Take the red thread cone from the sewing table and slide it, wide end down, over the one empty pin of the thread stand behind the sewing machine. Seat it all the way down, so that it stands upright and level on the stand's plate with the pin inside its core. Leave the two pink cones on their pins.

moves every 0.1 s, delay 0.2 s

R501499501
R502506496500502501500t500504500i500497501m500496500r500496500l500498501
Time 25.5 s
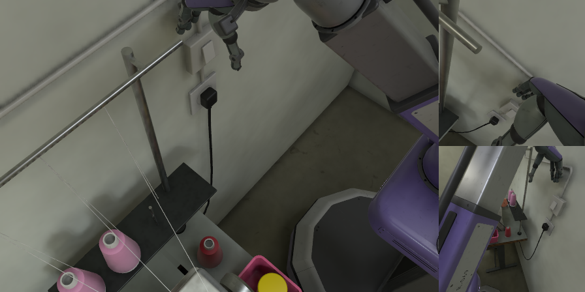C560 R495614362500600500426500567093t515490622i521603619m504605623r487605619l472601598e536581348

R504518487499506504500t500507500i500494502m500493500r500493500l500495503
R506529478498509506500t500510500i500491503m500490500r500490500l500493504
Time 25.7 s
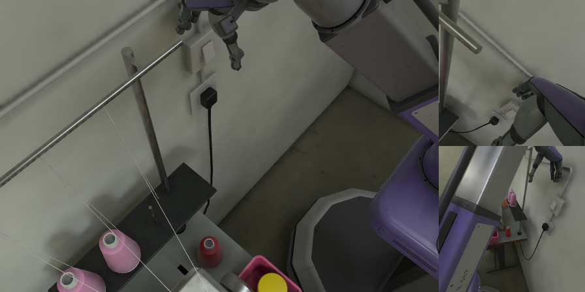C560 R495614362500600500426500567093t515490622i521603619m504605623r487605619l472601598e536581348

R508536473498511507500t500510500i500490503m500489500r500490500l500493503
R508540471498512508500t500511500i500490502m500489500r500490500l501493503
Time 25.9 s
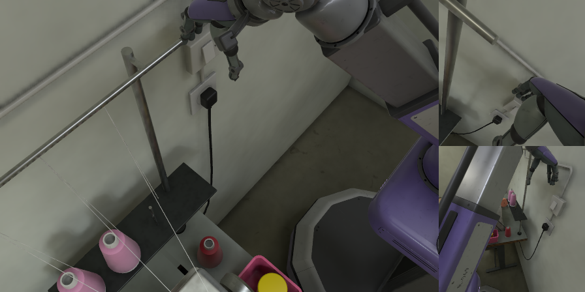C560 R495619359497600499429498571089t515496622i521599621m504600623r488600620l472598600e537585345

R508543469497513509500t500507500i500497501m500498500r500495500
R509544468497513510500t501522498i499489501m500495500r500496500l500496502
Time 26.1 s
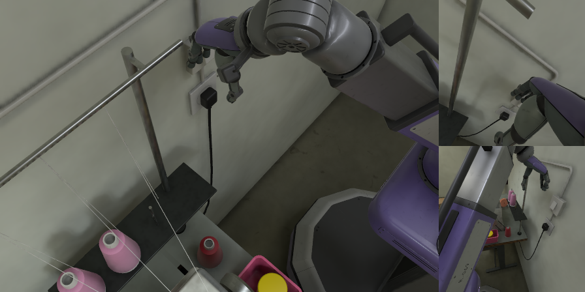C560 R496627353491600499436495576075t515502622i521592622m504592623r488593620l472593603e540592340

R509544468497513510500t500498500i500498500m500498500r500499500l500502499
R509544470497512509500t500496500r500499500l500499500
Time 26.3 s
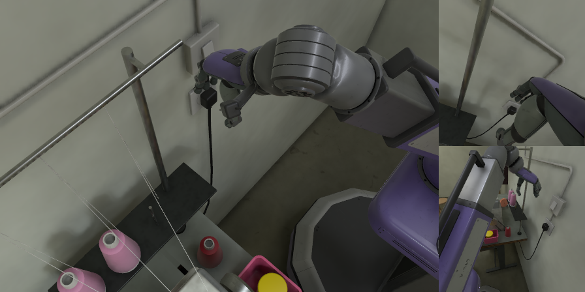C560 R497636346484599498444493582067t515508622i521589623m504590623r488589620l472590604e543602333

R509545470496512510500t500507499i500494500m500496499
R510545471496511510500t500498500i500501500m500499500l500498501
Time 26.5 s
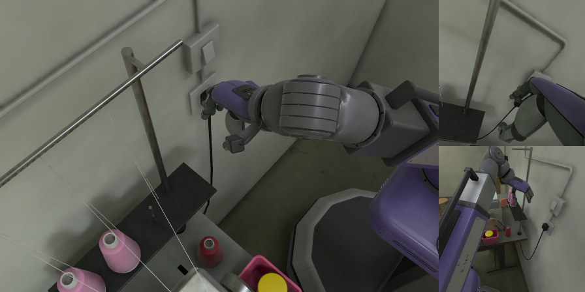C560 R499646339477597498452490587059t515512622i521585623m504588623r488588620l472590604e546612326

R510546472497511510500l500498501
R508546473497510511500m500502500l500499500
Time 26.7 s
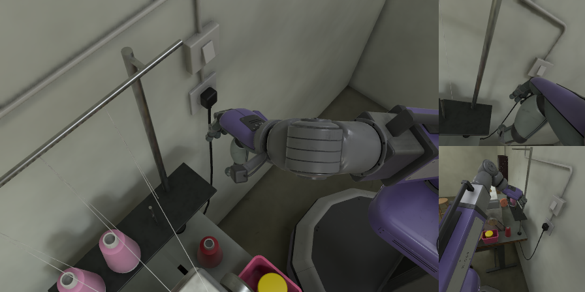C560 R500655333469595498461489591054t515515622i521583623m504586623r488588620l472589604e549622320

R508547474496510512500m500501500
R507549475495509512500l500501500
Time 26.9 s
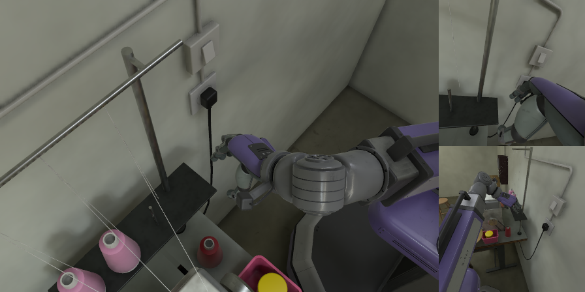C560 R502665327462593499469488594062t515510622i521586623m504586623r488588620l472588605e553631314

R505550478495509512500l501499501
R501551482496508512500l500499500
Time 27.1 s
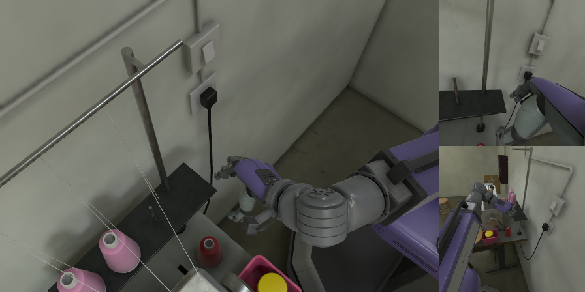C560 R503675322454589500477488596064t515508622i521587623m504587623r488588620l472588604e556641309

R496551487496507513500l500501500
R493549492495505512500
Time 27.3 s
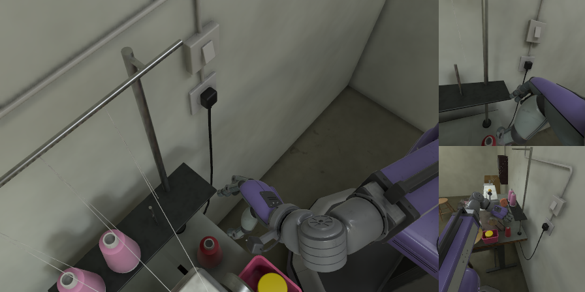C560 R503686317446584501484489598064t515508622i521587623m504587623r488588620l473587605e558652305

R491547495495504512500
R491541498496503511500
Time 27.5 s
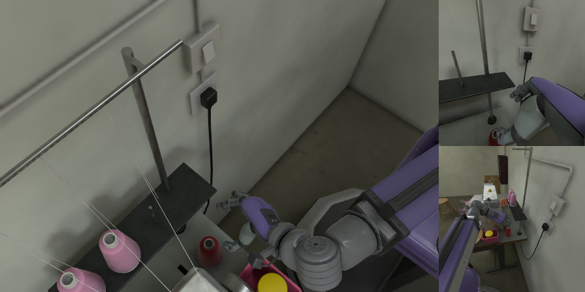C560 R501699314437578501490491599064t515508622i521587623m504587623r488588620l472588605e559667301

R492533499496502509500
R495521501497501506500
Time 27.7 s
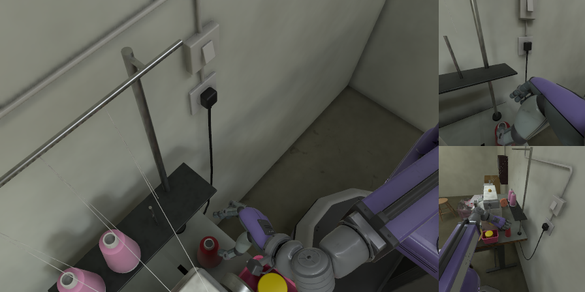C560 R499706313432573501493492599064t515508622i521587623m504587623r488588620l472589604e559672300

R498509501
hold
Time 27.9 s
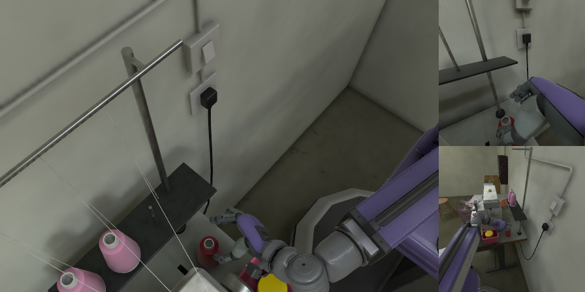C560 R498712313427569500494494600064t515508622i521587623m504587623r488588620l472589604e559680300

R501499501
hold
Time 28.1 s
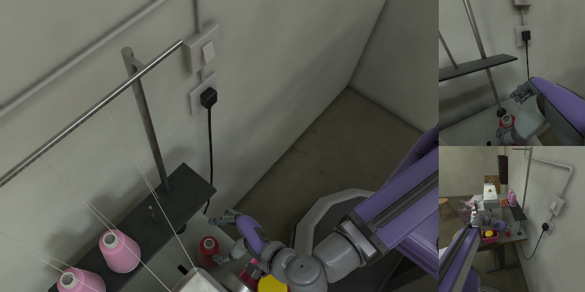C560 R497713313426568500495495600064t515508622i521587623m504587623r488588620l472589604e559682300

hold
R500501501t500501500r500501500
R498511501499500503500t500503500i500499500m500499500r500497500l500498501
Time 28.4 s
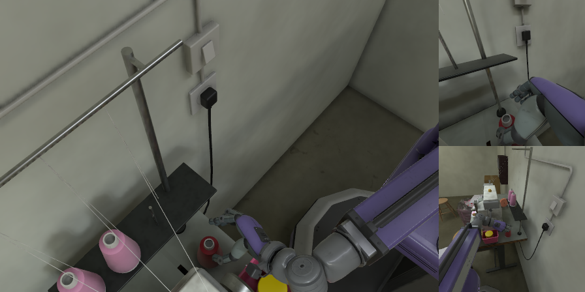C560 R497713313427568500494495600064t515508622i521587623m504587623r488588620l472589604e559682300

R495523501498500507500t500510499i500495500m500497500
R494531501497499510500t500501500i500499500m500499500r500498500
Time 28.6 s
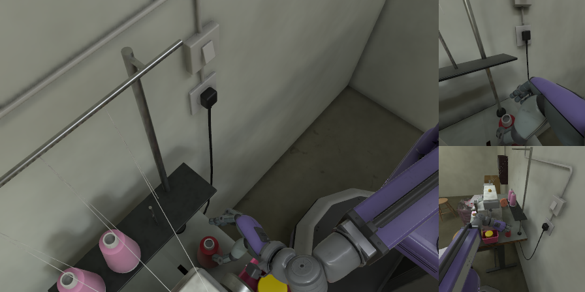C560 R497714313427568500494495600064t515508622i521587623m504587623r488588620l472589604e559682300

R495532502496499510500t500507499i500496500m500498500
R497528502496499509500t500496500i500501500m500499500
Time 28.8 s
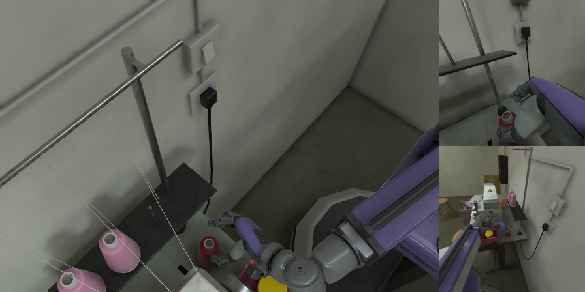C560 R496718313424565499495496600059t515512622i521585623m504586623r488586620l472587605e559687301

R498521502497499507500m500499500
R499511501m500501500
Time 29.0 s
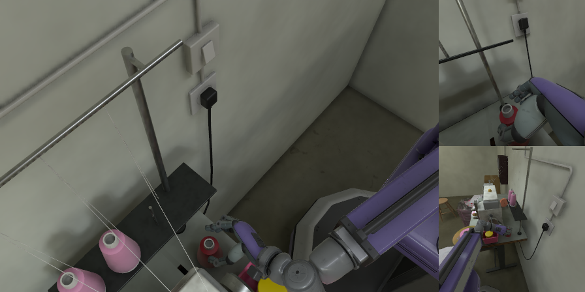C560 R494726314418557496494498600054t515515622i521583623m504585623r488586620l472587605e560698302

R500503501
hold
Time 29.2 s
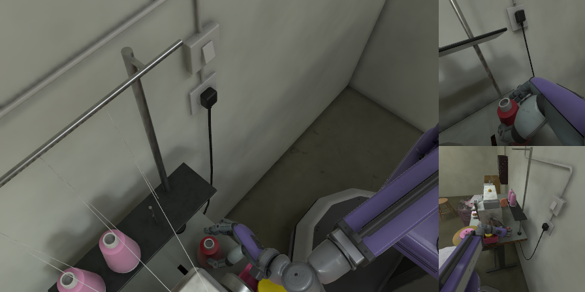C560 R494730314415553494493500600059t515511622i521584623m504585623r488586620l472586605e561701303

Rt500502500i500497500m500496500r500497500l500497501
Rt500504500i500496500m500495500r500496500l500496501
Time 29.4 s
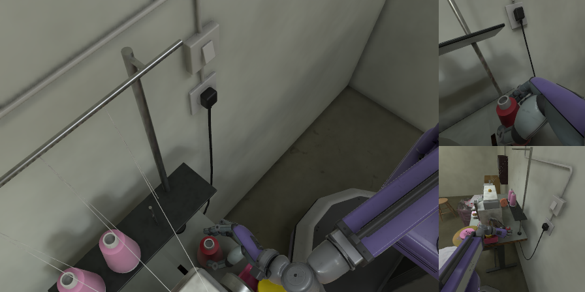C560 R494730314415553494493500600060t515510622i521585623m504585623r488586620l472586605e561701303

Ri500496500m500495500r500496500l500495501
Rt500503500i500496500m500495500r500496500l500496501
Rt500502500i500496500m500495500r500495500l500499500
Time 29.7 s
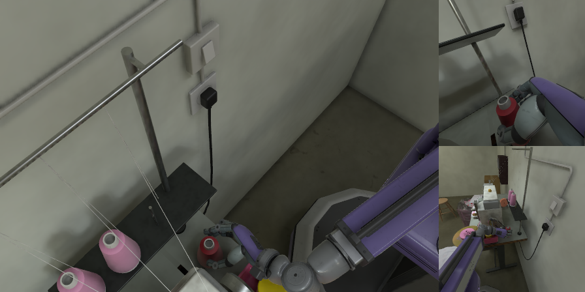C560 R494730314416553494493500600055t515512622i521582623m504582623r488583620l472584606e561701303

Rt500502500i500495500m500495500r500495500l500499500
Rt500503500i500495500m500495500r500495500l500496501
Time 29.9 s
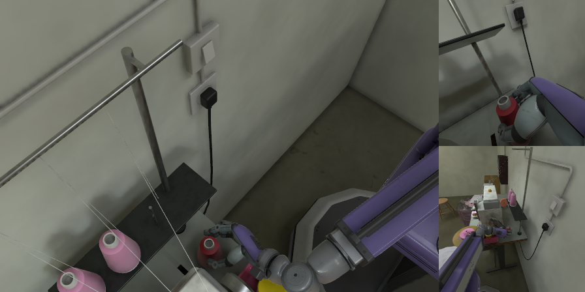C560 R494730314416553494493500600050t515514622i521579623m504578623r488580620l472581607e560701303

Rt500503500i500495500m499500500r500494500l500497501
Rt500499500i500494500m500501500r500494500
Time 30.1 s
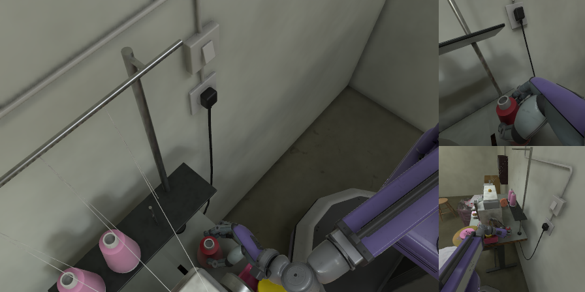C560 R494730314416553494493500600047t515515622i521577623m504577623r488578620l472581607e560701303

Rt500507499i500496499m500497499r500495500l501496501
Rt501518497i500492499m500494499r500497499l501493501
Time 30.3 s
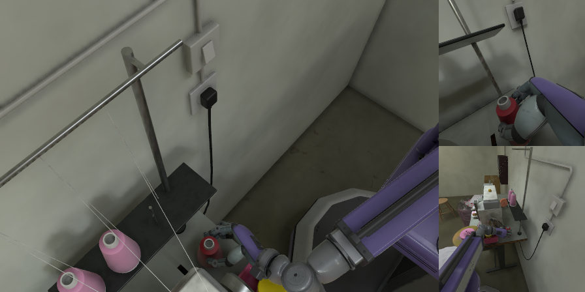C560 R494730314416553494493500600045t515515622i521575623m504576623r488574620l472578607e560701303

Rt502526494i500489498m500492498r500496499
Rt501524494m500494499l500497500
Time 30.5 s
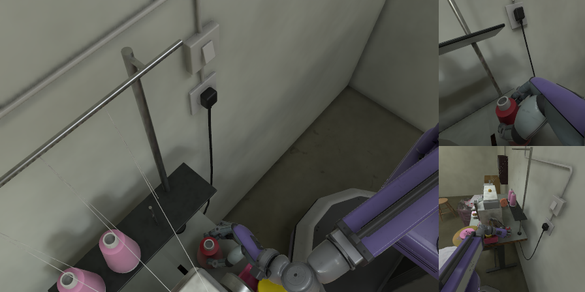C560 R494730314416553494493500600044t516515622i521573623m504575623r488572620l472575608e560701303

Rt501524494i499487498m501492499r500497499l500498500
Rt500524494m501492498
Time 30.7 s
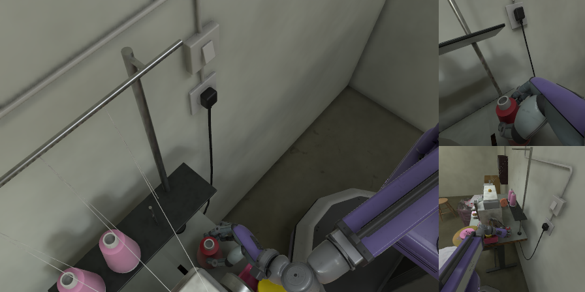C560 R494730314416553494493500600042t516517622i521573623m504574623r487572620l473572608e560701303

hold
Rm500492498
hold
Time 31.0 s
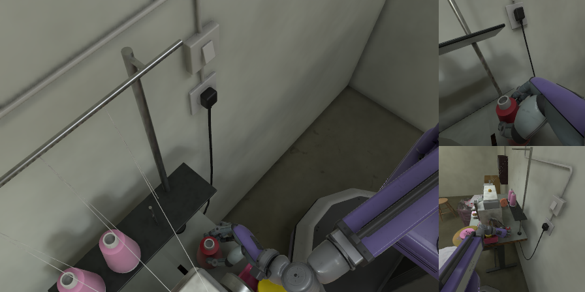C560 R494730314416553494493500600042t516517622i521573623m504574623r487572619l473570608e560701303

hold
R500490501
R499478501500502500500
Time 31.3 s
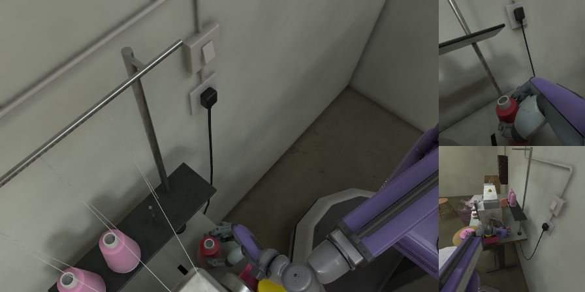C560 R494730314416553494493500600042t516517622i521573623m504574623r487572619l473570608e560701303

R499467501500503500500
R499459500500503500500
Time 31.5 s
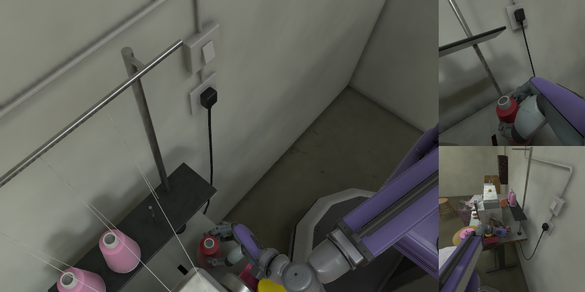C560 R494728314416553495494500600042t516517622i521573623m504574623r487572619l473570608e560700303

R501454498500503500500
R503450495500502501500
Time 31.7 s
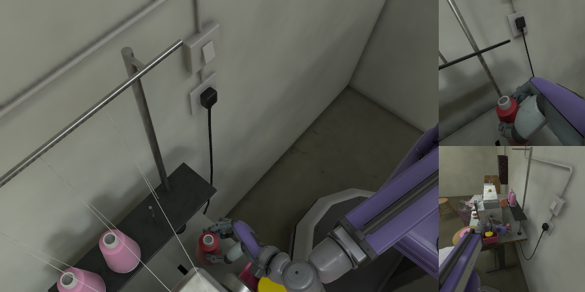C560 R493721314416554497496500600042t516517622i521573623m504574623r487572619l473570608e560695302

R504448493
R504447492500499501500
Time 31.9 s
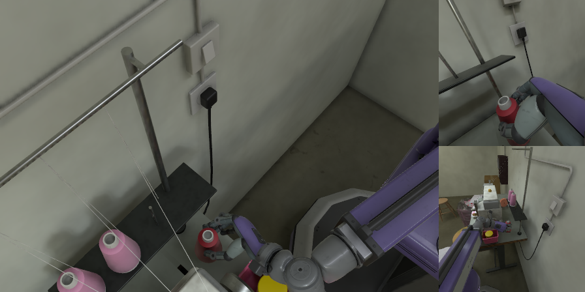C560 R494711313416554499498500600042t515517622i521573623m504574623r487572619l473570608e559687301

R503447492500498501500
R501447492
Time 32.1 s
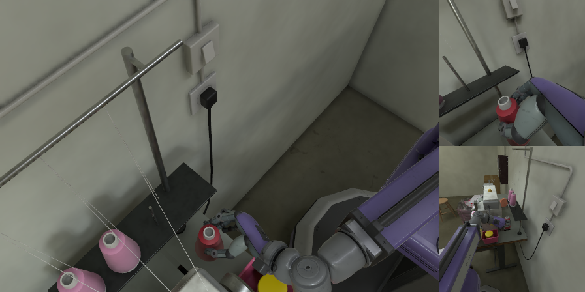C560 R495700311416554499498500600042t515517622i521573623m504574623r487572619l473570608e560679299

R497447494500499502500
R494447496500499502500
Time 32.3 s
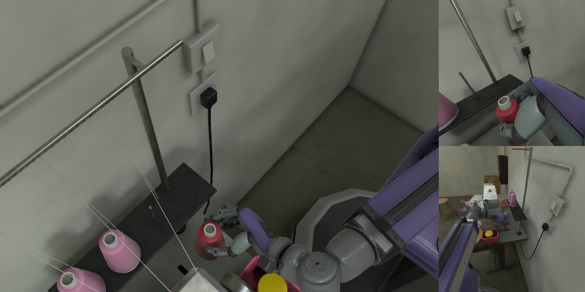C560 R495689309416554497497500600042t515517622i521573623m504574623r487572619l473570608e561670298

R491447499
R488448500500499501500
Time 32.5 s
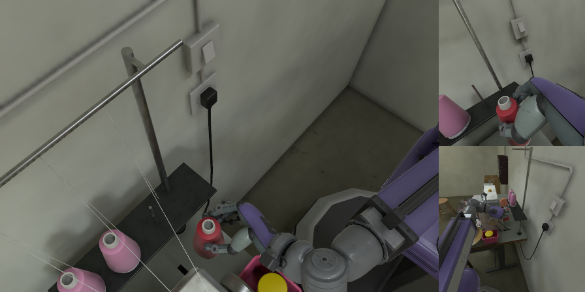C560 R494678308415553497496500600042t515517622i521573623m504574623r487572619l473570608e560661297

R483449502
R480451503
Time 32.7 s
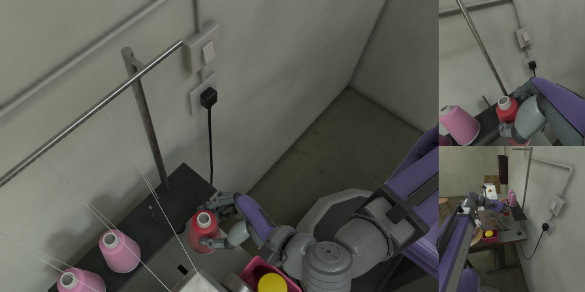C560 R492667308415553496496500600042t515517622i521573623m504574623r487572619l473570608e558653296

R476453506
R472458509
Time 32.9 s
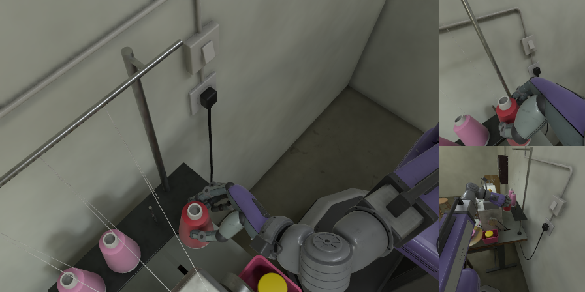C560 R487654308415553496495500600042t515517622i521573623m504574623r487572619l473570608e553639296

R469470511
R468482513t500524494r501498500
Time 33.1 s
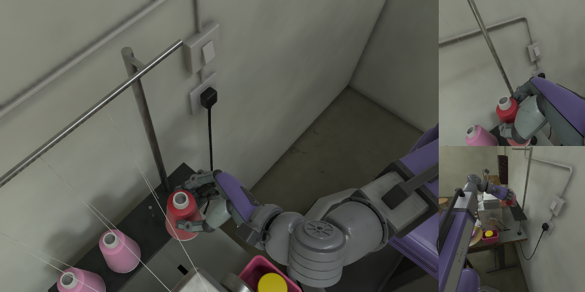C560 R481646309415553496495500600042t515517622i521573623m504574623r487572619l473570608e547632297

R472493513500500500500
R479499511
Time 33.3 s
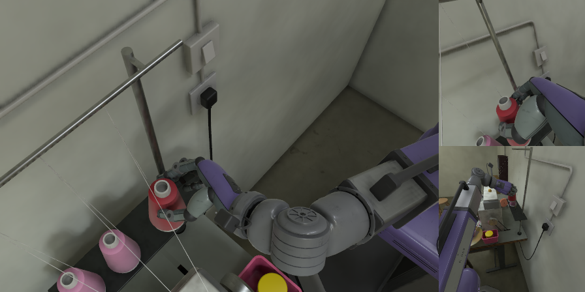C560 R476642311415553496495500600042t515517622i521573623m504574623r487572619l473570608e544629297

R489501507
R497500503
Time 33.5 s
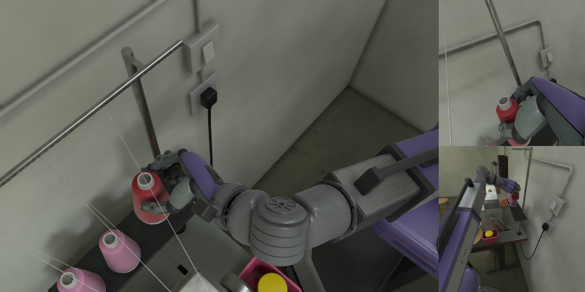C560 R470641314416553496495500600042t515517622i521573623m504574623r488573620l473570608e538628299

hold
hold
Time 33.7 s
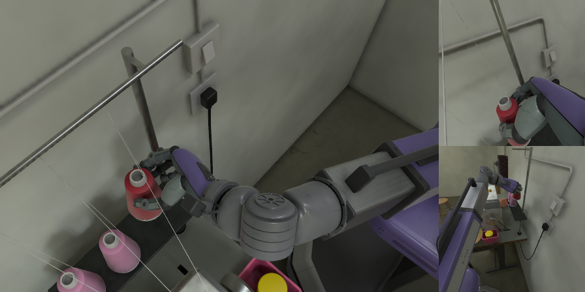C560 R468642315415553496495500600042t514517622i521573623m504575623r488573620l473570608e535628300

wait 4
R501498501
hold
hold
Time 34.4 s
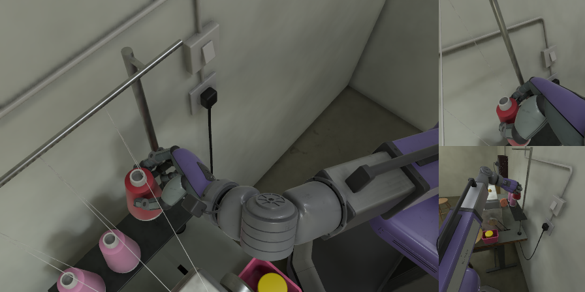C560 R468642315415553496495500600042t514517622i521573623m504574623r488573620l473570608e535628300

hold
R503505501
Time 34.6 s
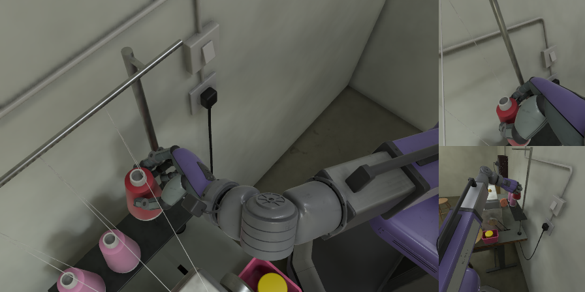C560 R468642315415553496495500600042t514517622i521573623m504575623r488573620l473570608e535628300

R504511500t502524494
R504518500
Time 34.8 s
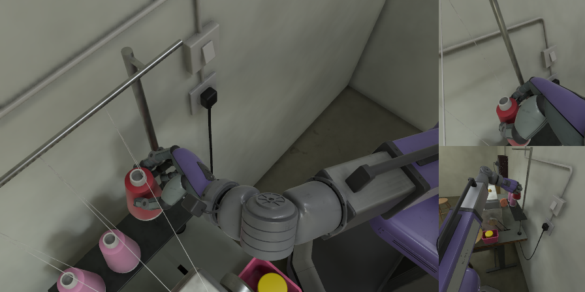C560 R468642315415553496495500600042t514517622i521573623m504574623r488573620l473570608e535628300

R502523500
R501528501
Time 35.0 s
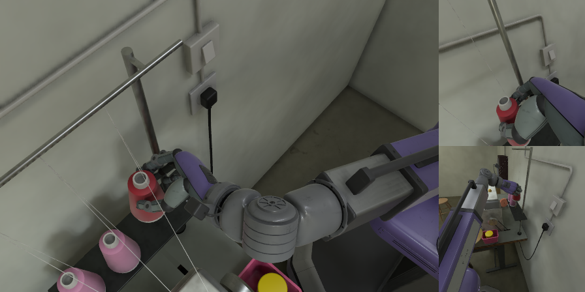C560 R469645315415553496495500600042t515517622i521573623m504574623r488573620l473570608e536630300

R500531501
R500530501
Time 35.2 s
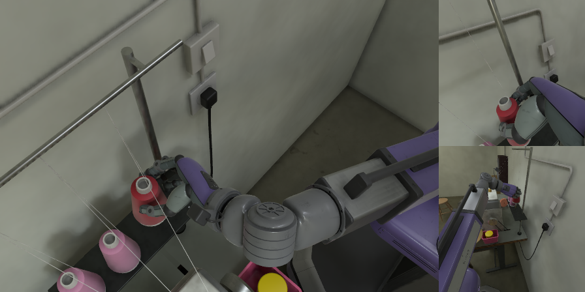C560 R469650315415553496495500600042t515517622i521573623m504574623r488573620l473570608e536634300

R500528501500499499500
R500523501500499498500
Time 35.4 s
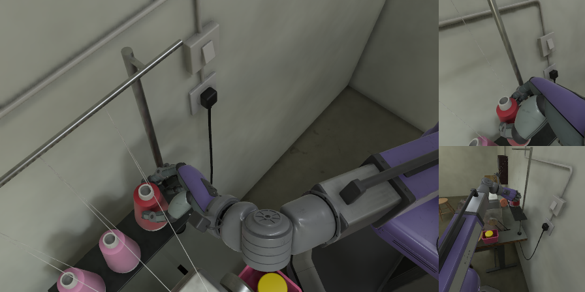C560 R469657315415553496495500600042t515517622i521573623m504574623r488573620l473570608e536640301

R500517501500500497500
R500512501
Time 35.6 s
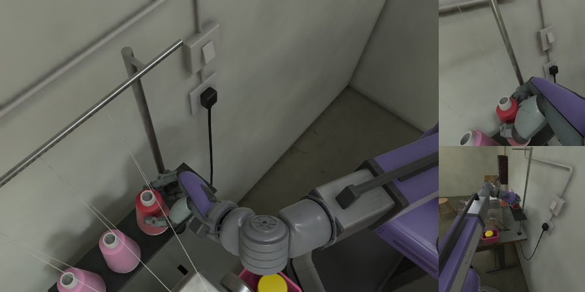C560 R469663315416554495494500600042t515517622i521573623m504574623r488573620l473570608e537645301

R500508501500500498500
R501505501
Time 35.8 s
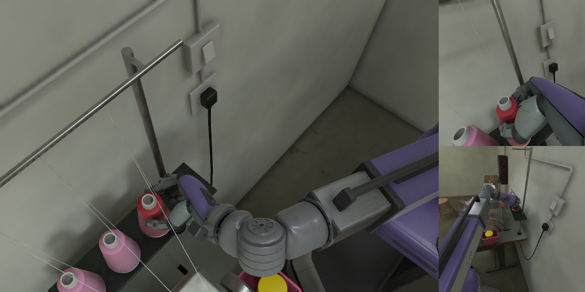C560 R469667315417555496494500600042t515517622i521573623m504574623r488573620l473570608e536648301

R501504500
Rt503524494
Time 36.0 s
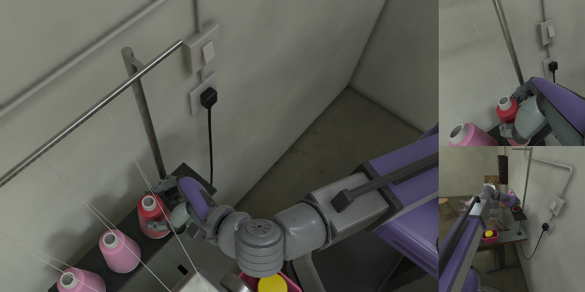C560 R469668315417556495494500600042t515517622i521573623m504574623r488573620l473570608e536649301

hold
hold
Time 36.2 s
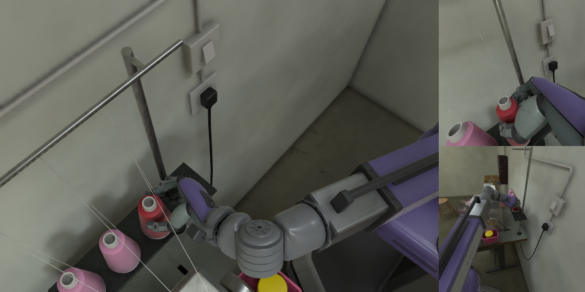C560 R469669315417556496494500600042t516517622i521573623m504574623r488572620l473570608e536650301

Rt501519495i500491498m500493498r500498500
Rt500506499i500497500m500498500r500499500
Rt500499500i500501500m500501500r500501500
Rl500501500
Ri500501500m500501500r500502500l500502500
Rt499500500i500501500m500501500l500502500
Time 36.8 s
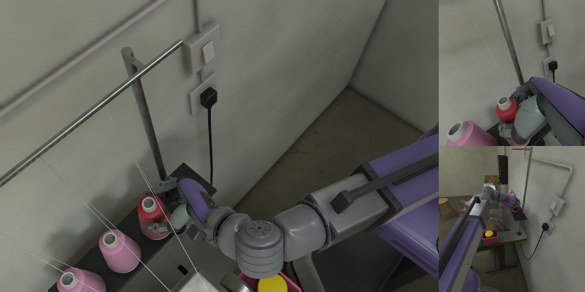C560 R469669314417556496494500600044t516515622i521574623m504575623r488573620l473570608e536650301

Rt499498500i500503500m500503500r500503500l500503500
Rt499494500i500508500m500507500r500508500l500509499
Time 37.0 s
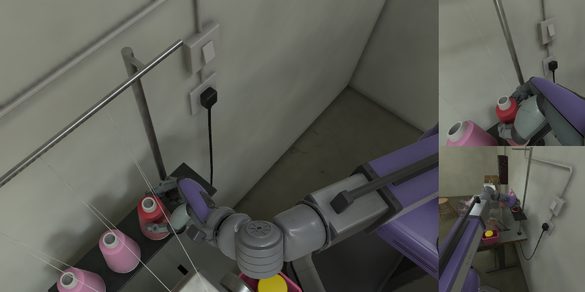C560 R469669314417556495494500600046t516515622i521575623m504576623r488574620l473571608e536650301

Ri500508500m500507500r500510500l500509498
Rt500498500r500507500l500509498
R501499501t500501500l500506499
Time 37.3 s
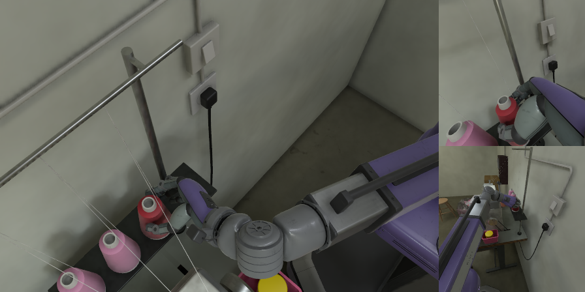C560 R469669315417556495494500600052t516512622i521578623m504579623r488577620l473575608e536650301

R504496501l500504499
R509492501t500499500i500502500m500502500r500502500l500504499
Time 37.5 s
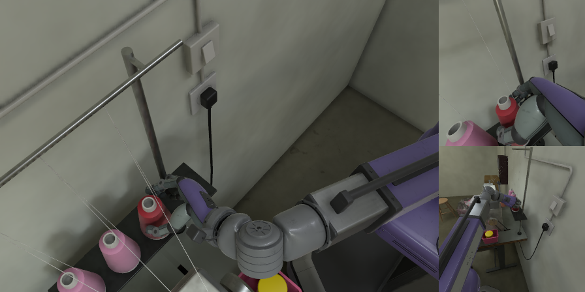C560 R469669315417556495494500600059t515509622i521583623m504583623r488584620l473581606e536650301

R516487500t500495500i500506500m500506500r500506500l500506498
R522483500t500494500i500507500m500507500r500507500l500506498
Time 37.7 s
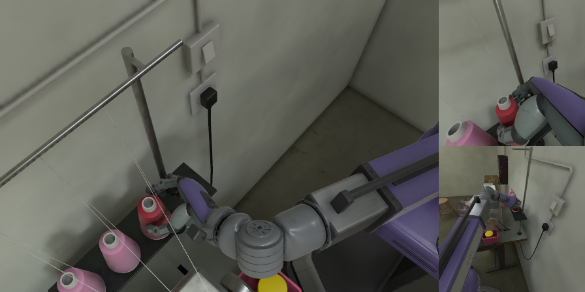C560 R470668315417556495494500600058t515510622i521583623m504584623r488584620l473585606e537649301

R527478501
R529476502
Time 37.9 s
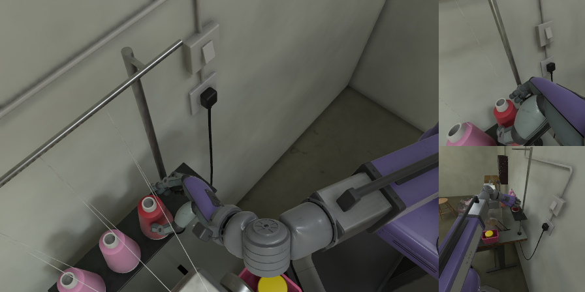C560 R473666314418556495494500600066t515507622i522588623m504588623r488588620l473589604e541646301

R527477503
R524480502
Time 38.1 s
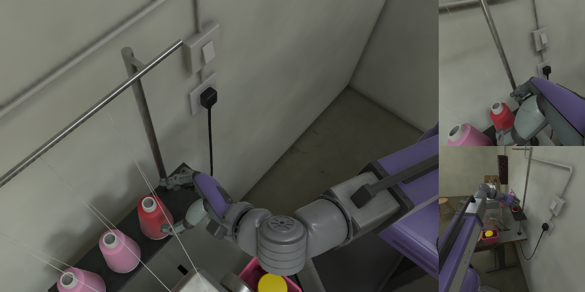C560 R478662314418556495494500600071t515505622i522590623m504590623r488591620l472591604e544644301

R518485502
R512490502
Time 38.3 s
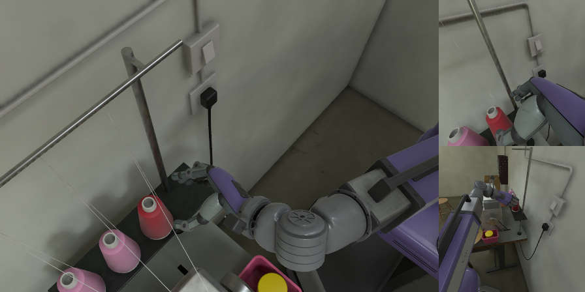C560 R483657315417556495494500600072t515504622i522591623m504591623r488591620l472591603e549641302

R506495501
hold
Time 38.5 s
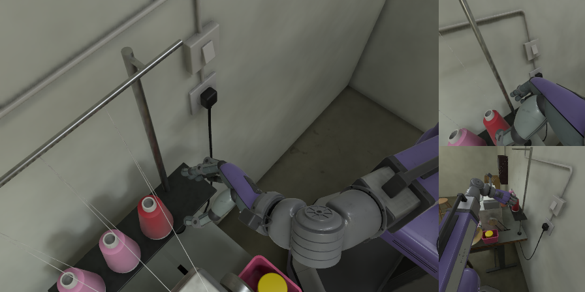C560 R487654315418556495494500600072t515504622i522591623m504591623r488591620l472591603e552638302

R501499501
hold
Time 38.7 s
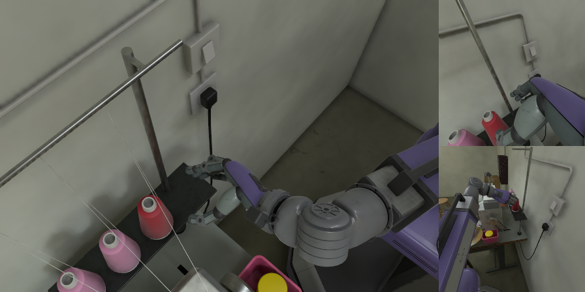C560 R489653315418556495494500600072t515504622i522591623m504591623r488591620l472591603e554637302

hold
hold
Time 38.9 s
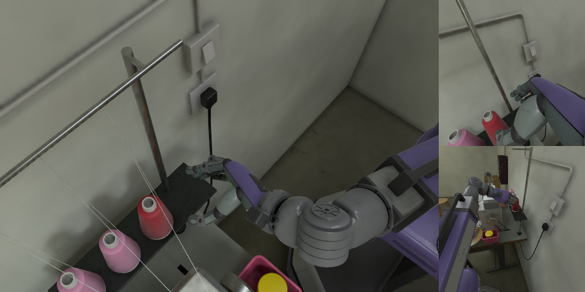C560 R489653315417556495494500600072t515504622i522591623m504591623r488591620l472591603e554637302

hold
hold
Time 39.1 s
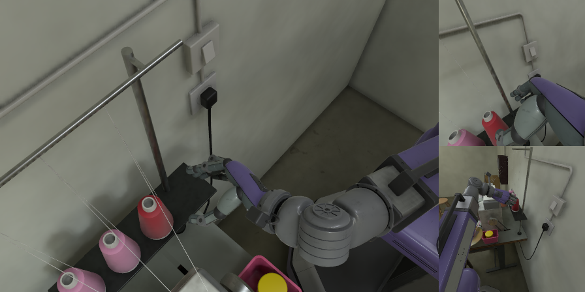C560 R489653315417556495494500600072t515504622i522591623m504591623r488591620l472591603e554637302

hold
hold
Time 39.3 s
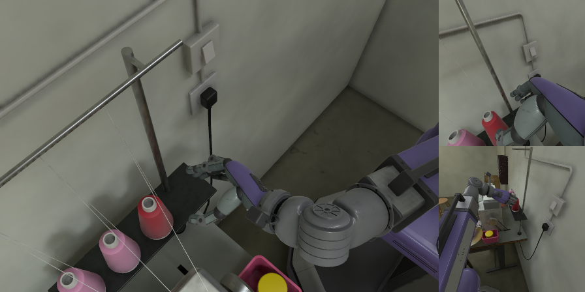C560 R489653315417556495494500600072t515504622i522591623m504591623r488591620l472591603e554637302

hold
hold
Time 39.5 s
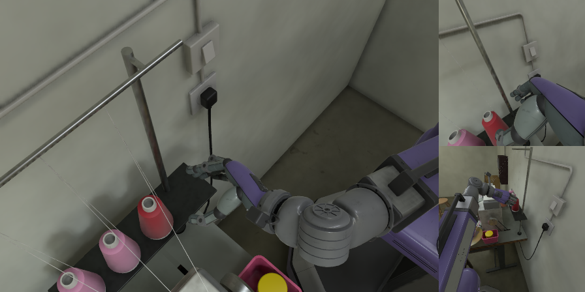C560 R489653315417556495494500600072t515504622i522591623m504591623r488591620l472591603e554637302

done
